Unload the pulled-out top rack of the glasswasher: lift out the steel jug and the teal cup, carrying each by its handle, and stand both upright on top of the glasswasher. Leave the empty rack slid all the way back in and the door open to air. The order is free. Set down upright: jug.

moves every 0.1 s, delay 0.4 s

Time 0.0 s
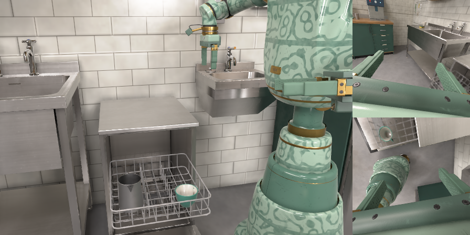C518 R531542555499600501476499597110e558482621 L544526375402507521522514597110e665511389

hold
R500500499
R500503496499500500500
R499507491497500499500
R498512485495500499500e492508493
R497516479494500498500e488511491
R496520472493500498500e484514487
R497524466493499498500e480517484
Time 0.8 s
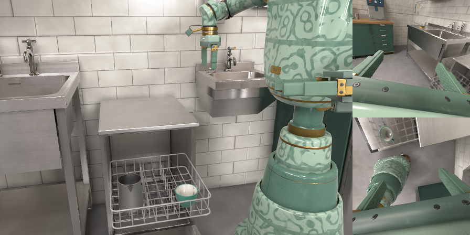C518 R531544553500600499476501597110e557484620 L544526375402507521522514597110e665511389

R497526463493497499500e477516481
R497528461493495500500e475514478
R498529460494494501500e472511474
R498530462496492502500e470507471
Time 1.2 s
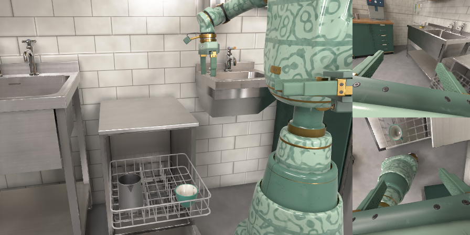C518 R530552542503599490476511596110e551489615 L544526375402507521522514597110e665511389

R497530467498490504500e469502469
R496530473499489505500e470497469
R495529480500488506500e471493469
R492526486501487507500e473490469
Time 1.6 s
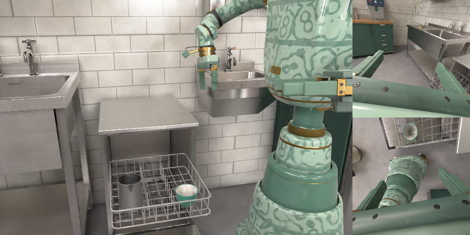C518 R529565526504598482467518593110e539495604 L544526375402507521522514597110e665511389

R488523493503487508500e476487471
R486519499504488508500e480486474
R485516503504489508500e484486478
R485512505503490507500e487486481
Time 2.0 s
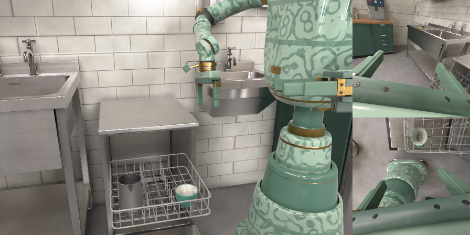C518 R526577516499599483450514585110e527492591 L544526375402507521522514597110e665511389

R487508505503492505500e490488485
R491505505502495503500e494492490
R496502503501498502500e497496495
hold
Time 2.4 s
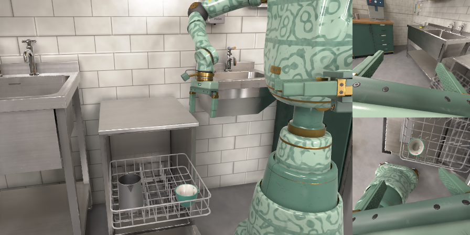C518 R520585517491599487436504576110e520487581 L544526375402507521522514597110e665511389

hold
R500499500
hold
R500501500
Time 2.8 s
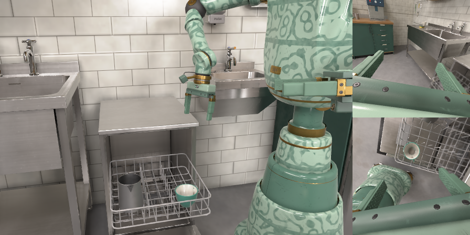C518 R518586518488599488432500573110e518484578 L544526375402507521522514597110e665511389

R500504500e502508503 L500503500e500505502
R501508500e503516506 L500508500e499512504
R501513501e503523508 L500513500e499517505
R500517500e503527508 L500517500e499521505
R500521500e502531507 L500522500e498524506
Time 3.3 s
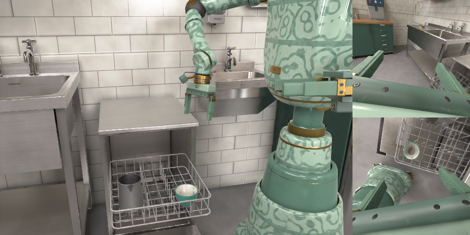C518 R518587518488599488432500573110e519485578 L544527375402507521522514597110e665512389

R500525500e502534506 L500525500e497526507
R500526500500500500500e502534505 L500526500e497526507
R501524500e501530504 L500523500e498524505
R501521500e500528504 L500521500500500499500e498522504
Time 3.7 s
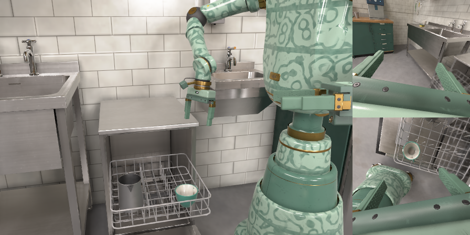C518 R518595518488599489432500573110e520496581 L544536375402507521522514597110e664521391

R500520500500500500500e500527504 L500520500e498522504
R500519500e499526504 L500519501e499520504
R500521500e499527504 L500521500e498521504
R500520500e499527504 L500520500e498521504
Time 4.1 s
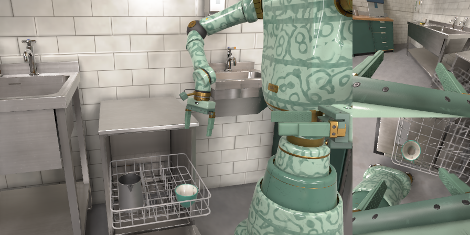C518 R518605518488599489432500573110e520510583 L544546375403508521522514597110e663531393

R500521501e499528504 L500521500e498522505
R500522500e499529504 L501522500e498522505
R501522500500500499500e499529504 L501521500e498522505
R501521500e499529504 L500521500e497522505
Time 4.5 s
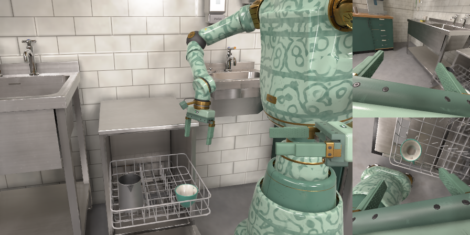C518 R518613518488599489432500573110e520521585 L544554375402508521522514597110e662540395

R500521500e499528503 L500522501e497522505
R500523500e499529503 L500523500e497522506
R500521500e499528503 L500520500e497521505
R500520500e499528504 L500519500e497521505
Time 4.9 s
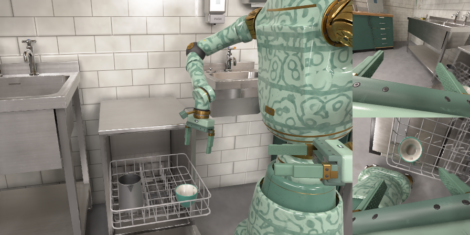C518 R518623518489599489432501573110e519533587 L544564375403508521522514597110e661549397

R501521500e500529504 L501522500e497522506
R501521500e500529503 L500522500e497521506
R500521500e500528503 L500521500e496521506
R500520500e500528503 L500519500e497520506
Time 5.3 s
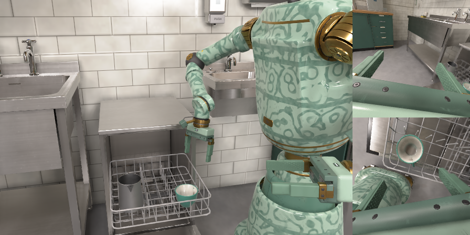C518 R518632518489599489432501573110e519545588 L544572375403508521522514597110e660558399

R500519500e501528504 L501519500e497520506
R500520500e501529504 L501519501e496521507
R500519500500500501500e502529504 L500518500e496521507
R500516500e502528505 L500516500e496520506
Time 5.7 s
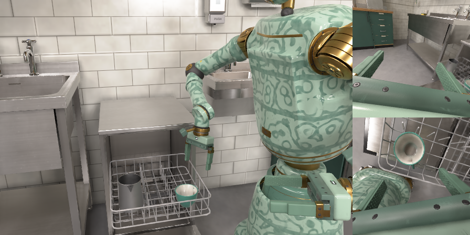C518 R518640518489599489432501573110e519557589 L544581375402508521522514597110e658567402

R500511500e502524505 L501512501e497516505
R500506500e504517504 L501506501500500501500e498511505
Re505508503 Le498506503
R500500500
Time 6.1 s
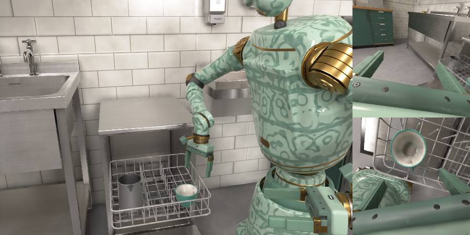C518 R518648518488599489432500573110e520569591 L544589375403508521522514597110e657576404

hold
hold
R501501500
hold
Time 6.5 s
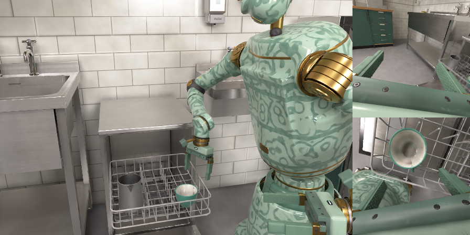C518 R518649518488599489432500573110e521573592 L544590375402507521522514597110e656579406

Re490492497
Re481484493
Re478481491
Re478481489
Re478481488
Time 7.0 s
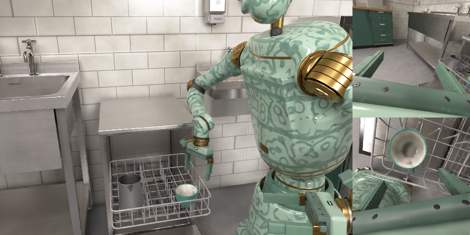C518 R518650518488599489432500573110e519572592 L544590375402507521522514597110e656579406

Re479480486
R500500501e480480484
Re486486488
R500500501500500500500
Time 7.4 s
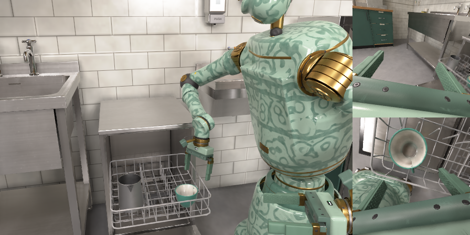C518 R518650518488599489432500573110e510564587 L544590375402507521522514597110e656579406

hold
hold
hold
R501509500500500500460
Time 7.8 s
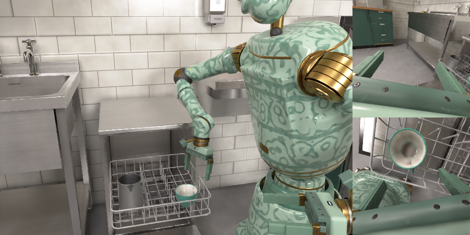C518 R518650518488599489432500573110e505559583 L544590375402507521522514597110e656579406

R502519501501500500460
R502526501501500500460
R500527501
R499527500e502513491
R499525498e501512489
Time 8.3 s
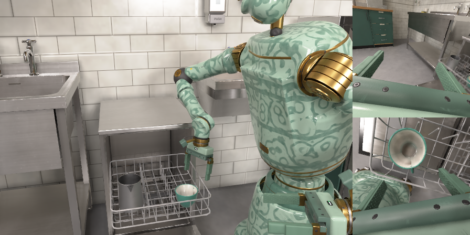C518 R518654518488599489432500574110e505561582 L544590375402507521522514597110e656579406

R501502499500500500517
R501501499500500500500
hold
hold
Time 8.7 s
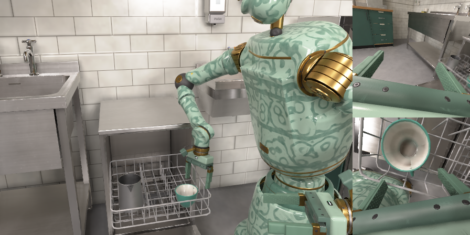C518 R518660518488599489432500573077e506565581 L544590375402507521522514597110e656579406

hold
R499496500
R498493499500500500460
R498495499500500500460
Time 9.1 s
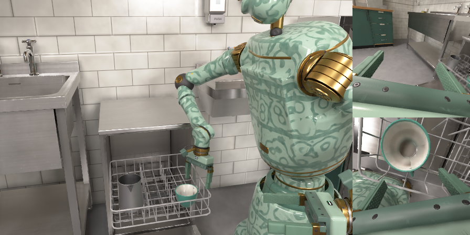C518 R518660518489599489432500573109e506565580 L544590375402507521522514597110e656579406

R500498500500500500460
R500500500500500500460
R500500500500500500469
hold
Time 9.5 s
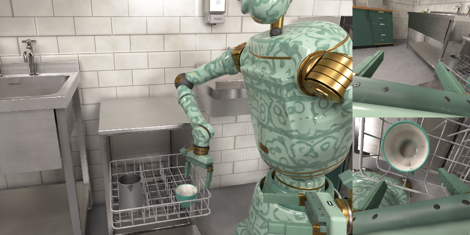C518 R518658518489599489432500573085e506564581 L544590375402507521522514597110e656579406

hold
hold
R502506502
R502513503
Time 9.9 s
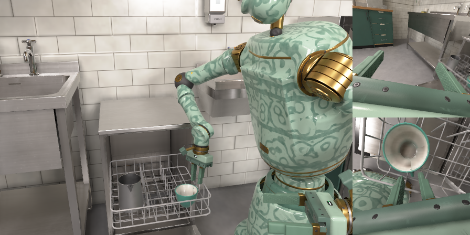C518 R517658518489599489432500573029e506564581 L544590375402507521522514597110e656579406

R501521501
R498524499
R498523498
R498518498
R498514498e500507491
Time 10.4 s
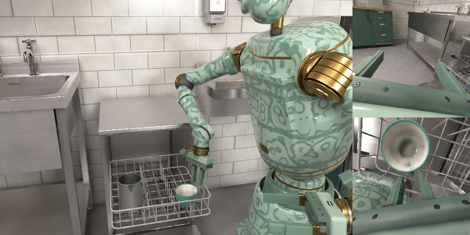C518 R518662518489599489432500573029e507567580 L544590375402507521522514597110e656579406

R499511498e499505492
R499506499
R500502500
hold
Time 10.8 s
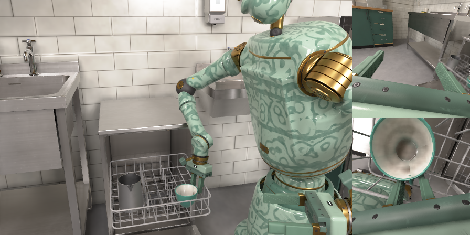C518 R517671518489599489432500573029e508571576 L544590375402507521522514597110e656579406

R500500500500500501471
hold
hold
hold
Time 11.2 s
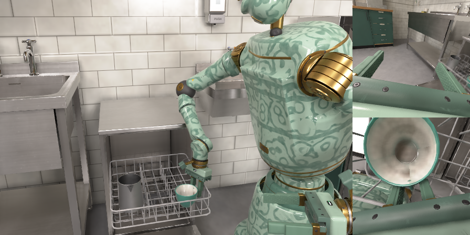C518 R517674517489599489432500573029e508572575 L544590375402507521522514597110e656579406

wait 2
R500489503
R499478507
R496466511500501500500
R495458513e497471522
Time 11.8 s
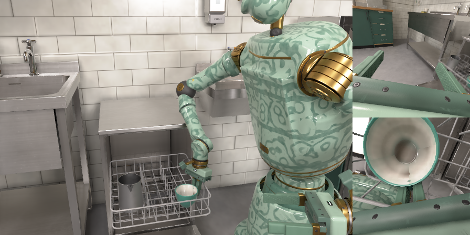C518 R517674517488599489432500573008e508572575 L544590375402507521522514597110e656579406

R490451514500502500500e498465524
R486449515500503500500e501463525
R483447515500504500500e504461526
R482447514500504500500
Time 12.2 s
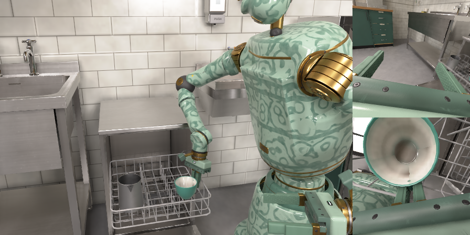C518 R515659522488599489433500574008e507564583 L544590375402507521522514597110e656579406

R481447514500504500500
R481447515500504501500
R481448515501504501500
R481449516501504500500
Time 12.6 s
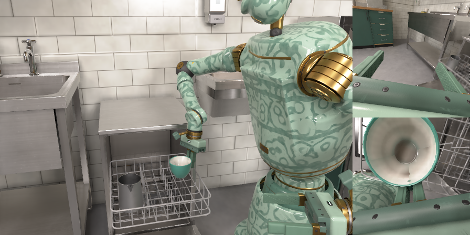C518 R509640527488599490436500577008e509548594 L544590375402507521522514597110e656579406

R480449520500504500500
R481451525500505500500
R482456532500505501500
R482461538500504501500
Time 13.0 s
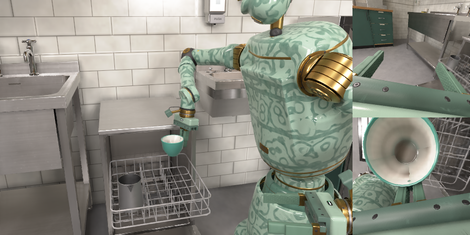C518 R501618533488599491441500581008e516535604 L544590375402507521522514597110e656579406

R484470545500504500500
R485478550501504500500
R488488554501503501500
R490495555500503501500
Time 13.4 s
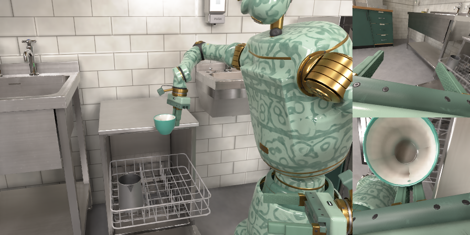C518 R494600546487599491446500584008e531531615 L544590375402507521522514597110e656579406

R493501553
R495505548501502500500e528512505
R497506536e520511502
R498505525
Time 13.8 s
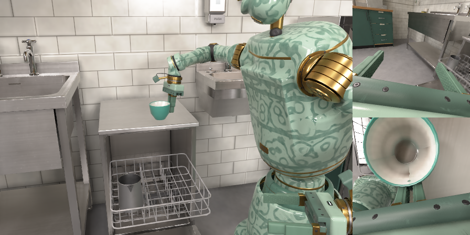C518 R489594570487599492450501587008e548535622 L544590375402507521522514597110e656579406

R499502513500501501500
R500501505
hold
R500498500
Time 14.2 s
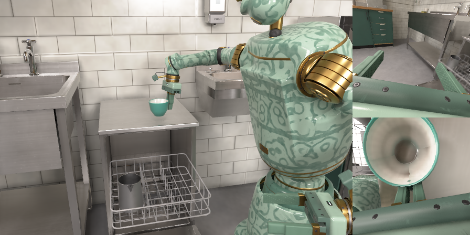C518 R487596583487599493451500587008e557538623 L544590375402507521522514597110e656579406

hold
hold
hold
hold
R501498500
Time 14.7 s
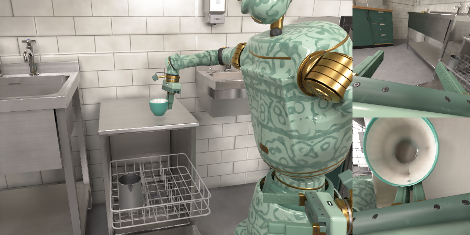C518 R487597584487599493452500588008e558539623 L544590375402507521522514597110e656579406

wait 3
R500503500
R500508500
R500510500
R501510500500500501500
R500509500
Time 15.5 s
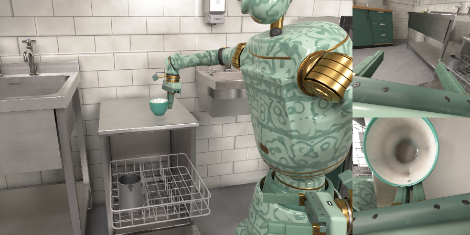C518 R487597584487599493452500588008e558539623 L544590375402507521522514597110e656579406

R500508500
hold
hold
hold
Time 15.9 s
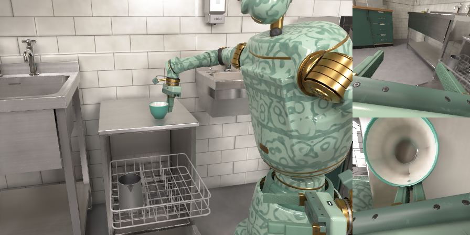C518 R487602584486599493452500587008e557539623 L544590375402507521522514597110e656579406

R501502500500500499528
hold
hold
hold
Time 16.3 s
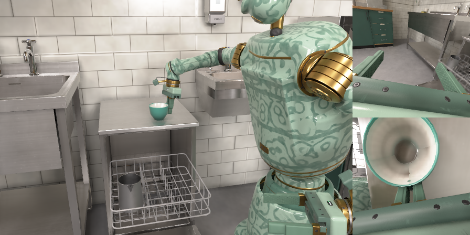C518 R487602584485599492452499587008e558539623 L544590375402507521522514597110e656579406

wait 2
R504489501
R506476503
R508461503501499500500
R506455499502497501500e504501500
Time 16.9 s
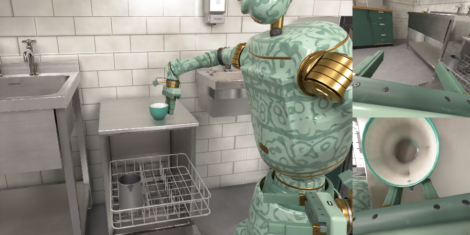C518 R487603584486599492452500587036e557539623 L544590375402507521522514597110e656579406

R493465486505492502500
R478482471508486503500
R469495463509483503500
R468499461509483503500
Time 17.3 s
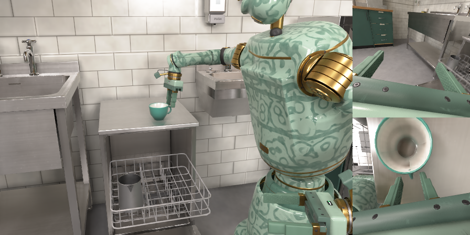C518 R490589585485599493450498587036e561539624 L544590375402507521522514597110e656579406

R469502462510484503500
R469505461510483503500
R470508462510483502500e448483469
R472511463510483501500e451485465
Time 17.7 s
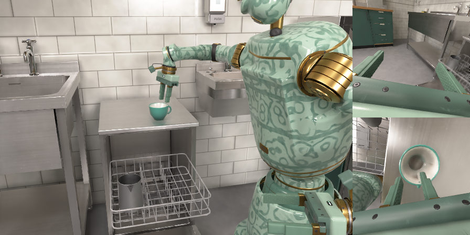C518 R479585571482598502433486573036e542532619 L544590375402507521522514597110e656579406

R473514464510483500500
R475518465510484498500
R477521466510484498500
R479525467511484497500
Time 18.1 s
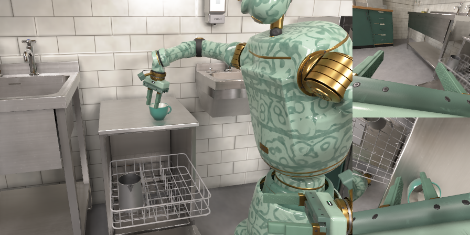C518 R466588555478597512418475552036e520524607 L544590375402507521522514597110e656579406

R481529469511484496500
R483533470510484495500
R485537471510484493500
R487540472510485493500
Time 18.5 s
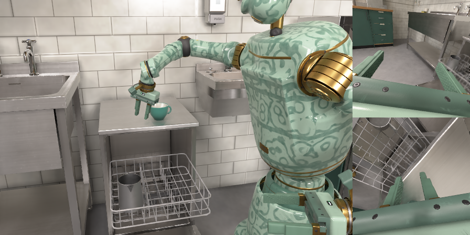C518 R457597541478595522408472527036e504525589 L544590375402507521522514597110e656579406

R489543473509485492500
R491547475509485491500
R493548477509487491500
R495546480508488491500
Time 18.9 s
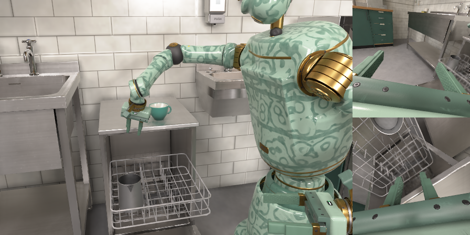C518 R450612528481593531402480502036e494533569 L544590375402507521522514597110e656579406

R496535485505491493500
R498524490503494495500
R499512496502497498500
hold
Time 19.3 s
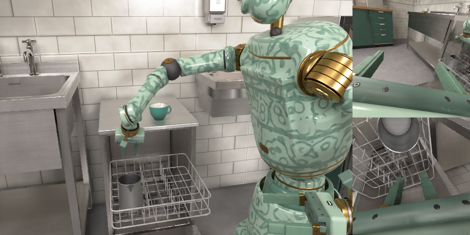C518 R447632518487591540402495481036e492548548 L544590375402507521522514597110e656579406

hold
R500500500
R500500500
R500501501
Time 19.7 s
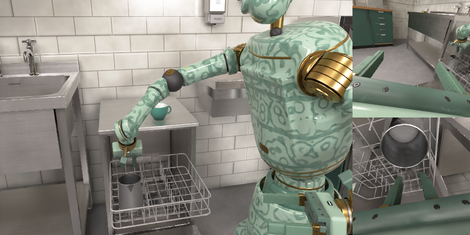C518 R447638516490590543403500476036e494554541 L544590375402507521522514597110e656579406

R498506507
R497514513
R496523518
R495528521
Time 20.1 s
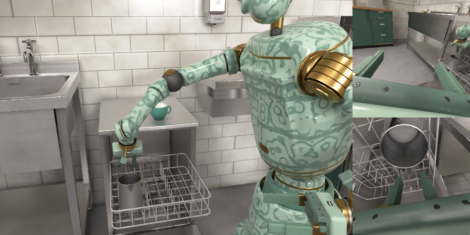C518 R447638516489590543403500476036e494554541 L544590375402507521522514597110e656579406

R496529519
R497527516499499500500
R498522511
R498518509
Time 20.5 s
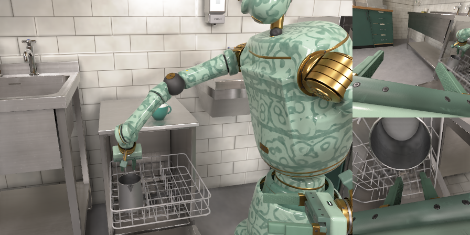C518 R445647523490590543403500476036e495560541 L544590375402507521522514597110e656579406

R498515507
R498511505
R499506503
hold
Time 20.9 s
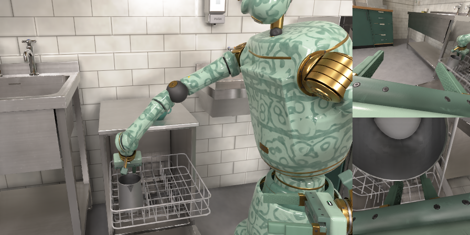C518 R444657528490590542403500475036e499567539 L544590375402507521522514597110e656579406

hold
R501500500500500500464
hold
hold
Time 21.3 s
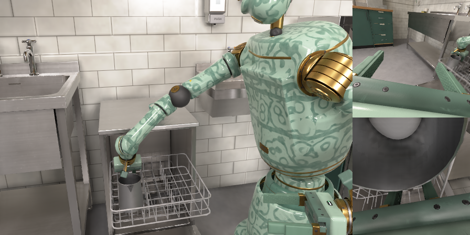C518 R443661530489590542403500475036e501570536 L544590375402507521522514597110e656579406

R500499500
hold
hold
R499489499
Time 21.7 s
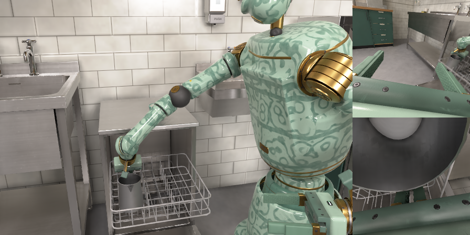C518 R443661530489590542403500475010e501570536 L544590375402507521522514597110e656579406

R497477498e488480515
R494464498500498500500e484470521
R493455498500496500500e485467524
R489448499499491500500e487464527
R486446501499486500500e489464526
R483444502500483500500
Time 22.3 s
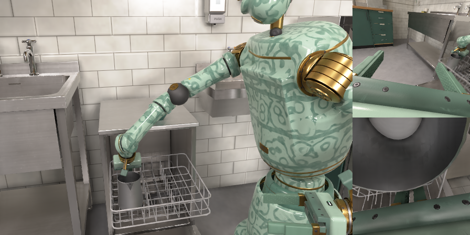C518 R442655529489590542403500475010e497563541 L544590375402507521522514597110e656579406

R483444502500482500500
R483443501500481500500
R483445502499481499500
R482445502499481499500
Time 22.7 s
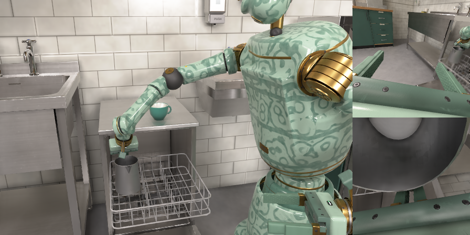C518 R438634529482590540409500460010e492548552 L544590375402507521522514597110e656579406

R483447504500481500500
R484448508500481501500e505475521
R484451514499482500500e507477522
R484455524499482500500
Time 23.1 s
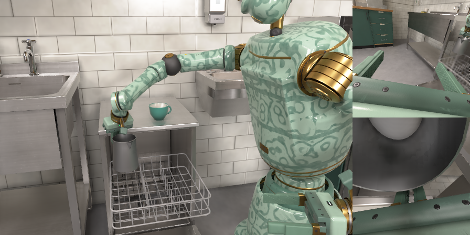C518 R430611529472590533423500436010e492536562 L544590375402507521522514597110e656579406

R486461533500482500500
R488472542500484500500
R490481548500487500500
R493493553500490500500
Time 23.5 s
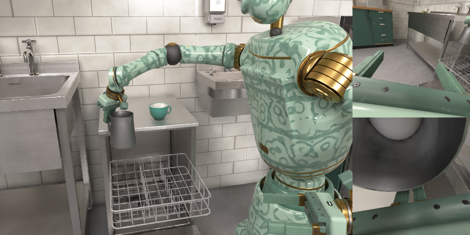C518 R423590534464590524444500417010e495527571 L544590375402507521522514597110e656579406

R495500554499493500500
R498506550499495500500
R499508545500497499500e513504518
R500507535500498499500e509502512
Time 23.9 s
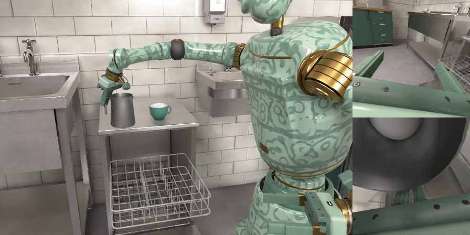C518 R418580552459590516464500407010e501527585 L544590375402507521522514597110e656579406

R500504523500499500500
R501502512
hold
R501499499500500499500
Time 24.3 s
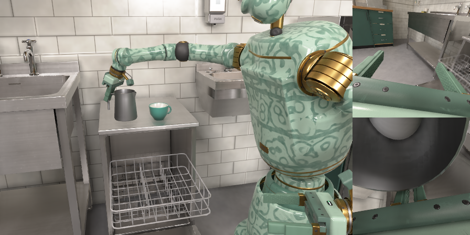C518 R416583572458590513470500405010e506529593 L544590375402507521522514597110e656579406

hold
R501500500
R501505500
R501510500
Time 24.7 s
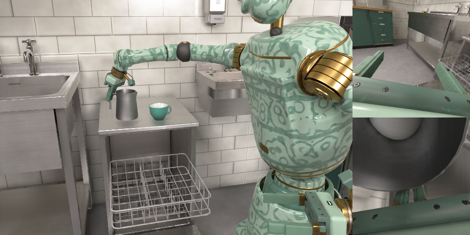C518 R416584577458590513470500404010e507530595 L544590375402507521522514597110e656579406

R501513499
R501512500
R501507500
hold
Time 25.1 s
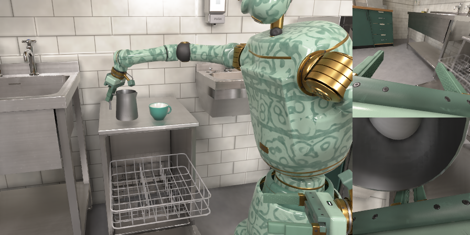C518 R416585577458590513470500404010e507531594 L544590375402507521522514597110e656579406

hold
R500502500500500500526
hold
hold
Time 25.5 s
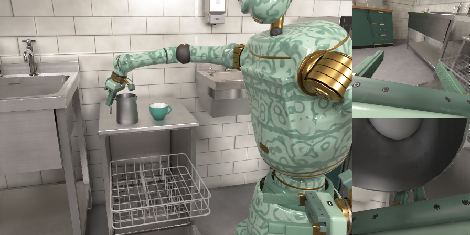C518 R416589577459590513471500404010e507532594 L544590375402507521522514597110e656579406

R501499501
hold
hold
hold
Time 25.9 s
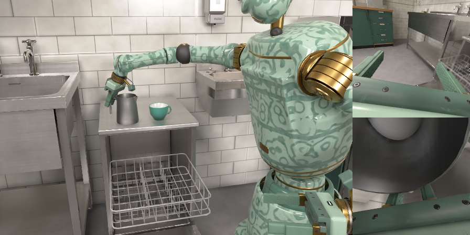C518 R416590576459590513471500404036e507532594 L544590375402507521522514597110e656579406

R503489499
R507476497
R511462493
R514457488500498500500
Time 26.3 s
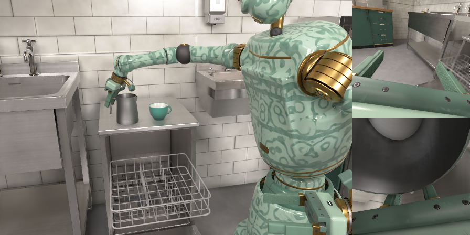C518 R417590577459590513471500404036e507532594 L544590375402507521522514597110e656579406

R514463473500495500500e503483502
R514474459501493500500
R514487450502491499500
R516498447503489499500
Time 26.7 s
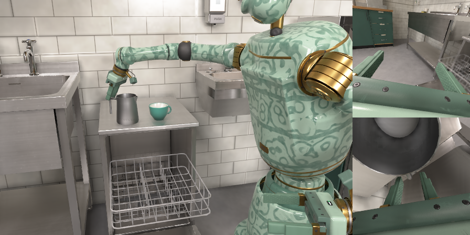C518 R421576574458590512472500404036e509528597 L544590375402507521522514597110e656579406

R519511451503488499500
R521522454503488499500
R522531460503489499500
R522536464504489499500e492508490
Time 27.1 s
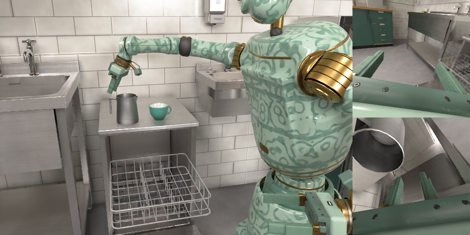C518 R427570555457590510484503401036e507524594 L544590375402507521522514597110e656579406

R522538465504489499500
R522538466503490499500
R523539466503490498500
R522538467504490498464
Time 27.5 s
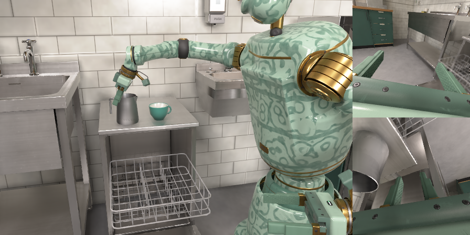C518 R436582537456590507501508400036e504527590 L544590375402507521522514597110e656579406

R522538466504489499500
R523539466504489499500
R523538466503489499500
R523538466503489499500
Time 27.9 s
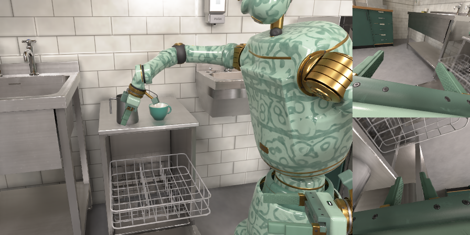C518 R445598523457590506515514402034e499533583 L544590375402507521522514597110e656579406

R522537466503490500500e492519470
R522538466504490500500
R522538466504489499500
R522538467504489499500
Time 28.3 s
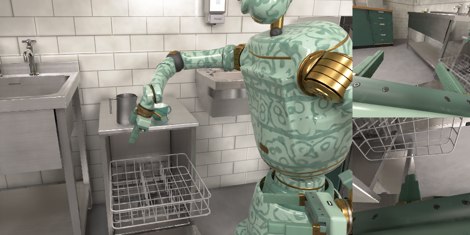C518 R454614509458590504531519407000e495541572 L544590375402507521522514597110e656579406

R522538466503489500500
R522537466503490500500
R523537466503490499500
R522537467503489499500
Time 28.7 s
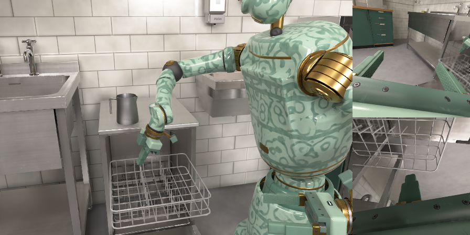C518 R463631494458591503545524414000e493551557 L544590375402507521522514597110e656579406

R521536468503489500500
R520533470503490500500
R516525476503493500500
R511517484502495500500
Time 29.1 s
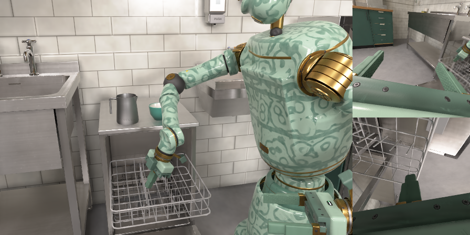C518 R473647480458591502558528423000e496562542 L544590375402507521522514597110e656579406

R505509492
hold
hold
hold
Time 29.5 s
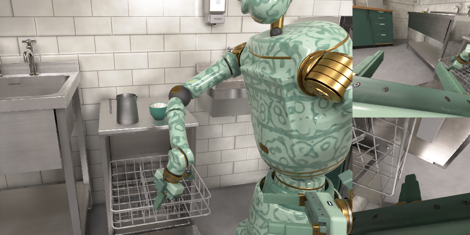C518 R479659470458591501566531431000e502570530 L544590375402507521522514597110e656579406

hold
R499506508
R498512515
R497511519
R496505520
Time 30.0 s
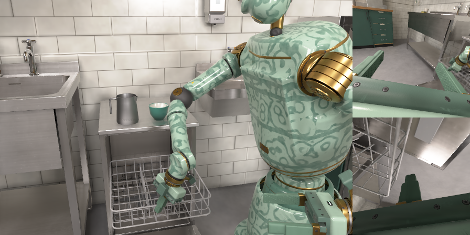C518 R480659469458591501566531432000e502571529 L544590375402507521522514597110e656579406

R495502523503500500500
R493501527506501499500e495494509
R491501535510503498500
R490502543513504498500
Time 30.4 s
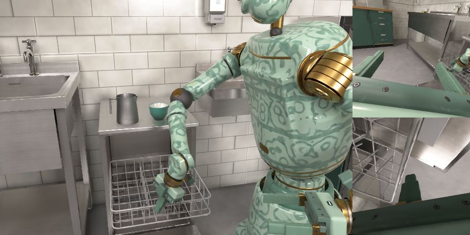C518 R478663476458591501566531432000e502572535 L544590375402507521522514597110e656579406

R488503551516504497500
R487503555517504497500
R486502557518504497500
R487502558518505497500
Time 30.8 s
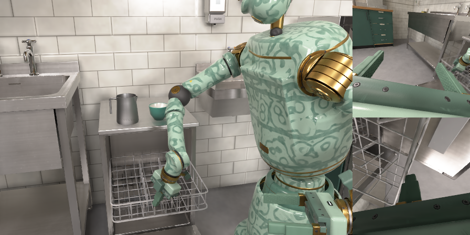C518 R475664490460591514565538434000e500570539 L544590375402507521522514597110e656579406

R487501556518505498500
R487501556518504498500e501502503
R487500555518504498500e501503502
R487500554518504498500e504508502
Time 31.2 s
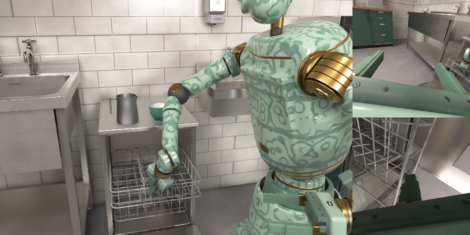C518 R469665513466586539563551442000e500569544 L544590375402507521522514597110e656579406

R487500554518504498500e509515504
R487500553517504498500e511517503
R489500549515504499500e510515500
R491499541512503499500e508512498
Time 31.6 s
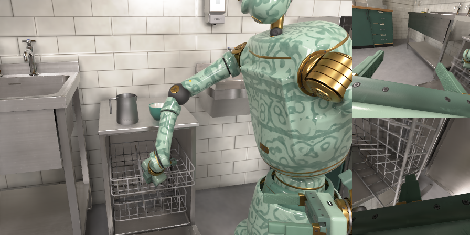C518 R464666537472573562561563453000e500571545 L544590375402507521522514597110e656579406

R492499534508501499500e506508501
R493499528504500500500e503503505
R495499521
R497500515
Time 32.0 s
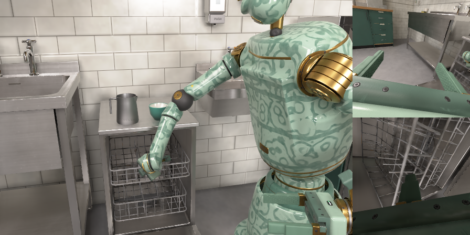C518 R458666559478557579561571465000e504578546 L544590375402507521522514597110e656579406

R498500507
R499500503
hold
hold
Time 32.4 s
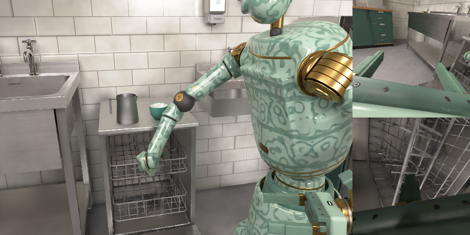C518 R456666567477556580561572467000e505578548 L544590375402507521522514597110e656579406

R502500491
R505500480500500500540
R508500467499500500540
R509499460498500499540
R511499454496500499540
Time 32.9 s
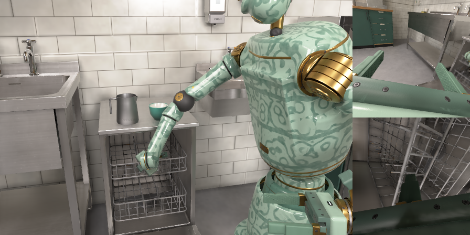C518 R456666566477556580561572467000e505578548 L544590375402507521522514597110e656579406

R511499452494500499540
R510499454493500498530
R509499457493500498500
R507499468495501498500e500496484
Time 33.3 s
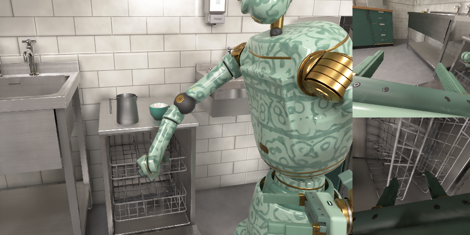C518 R461666548478559577562570464093e506579541 L544590375402507521522514597110e656579406

R506500477496501499500e500497488
R503500489e500498495
Re500499499
R500499500
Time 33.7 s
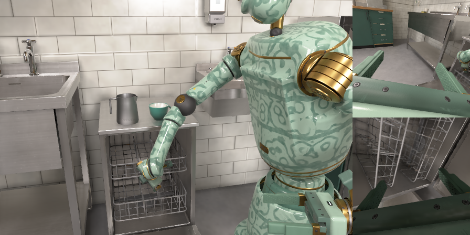C518 R464666533480566572563565458110e506578533 L544590375402507521522514597110e656579406

hold
hold
hold
hold
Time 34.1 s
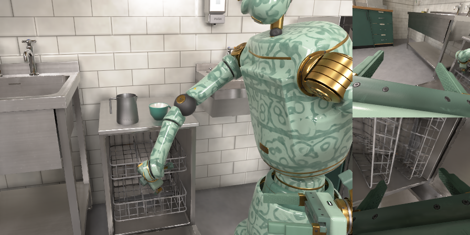C518 R465666530480567571563565457110e506578532 L544590375402507521522514597110e656579406

hold
hold
hold
hold
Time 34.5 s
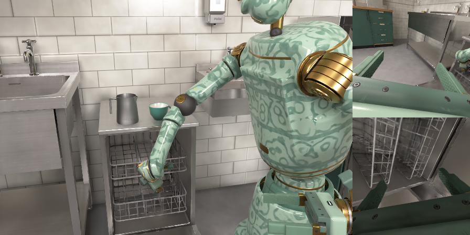C518 R465665530480567571563564457110e506578532 L544590375402507521522514597110e656579406

hold
hold
hold
hold
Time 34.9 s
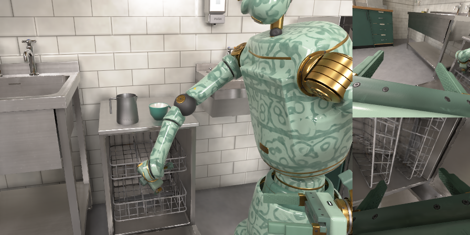C518 R465666530480567571563564457110e506578532 L544590375402507521522514597110e656579406

done
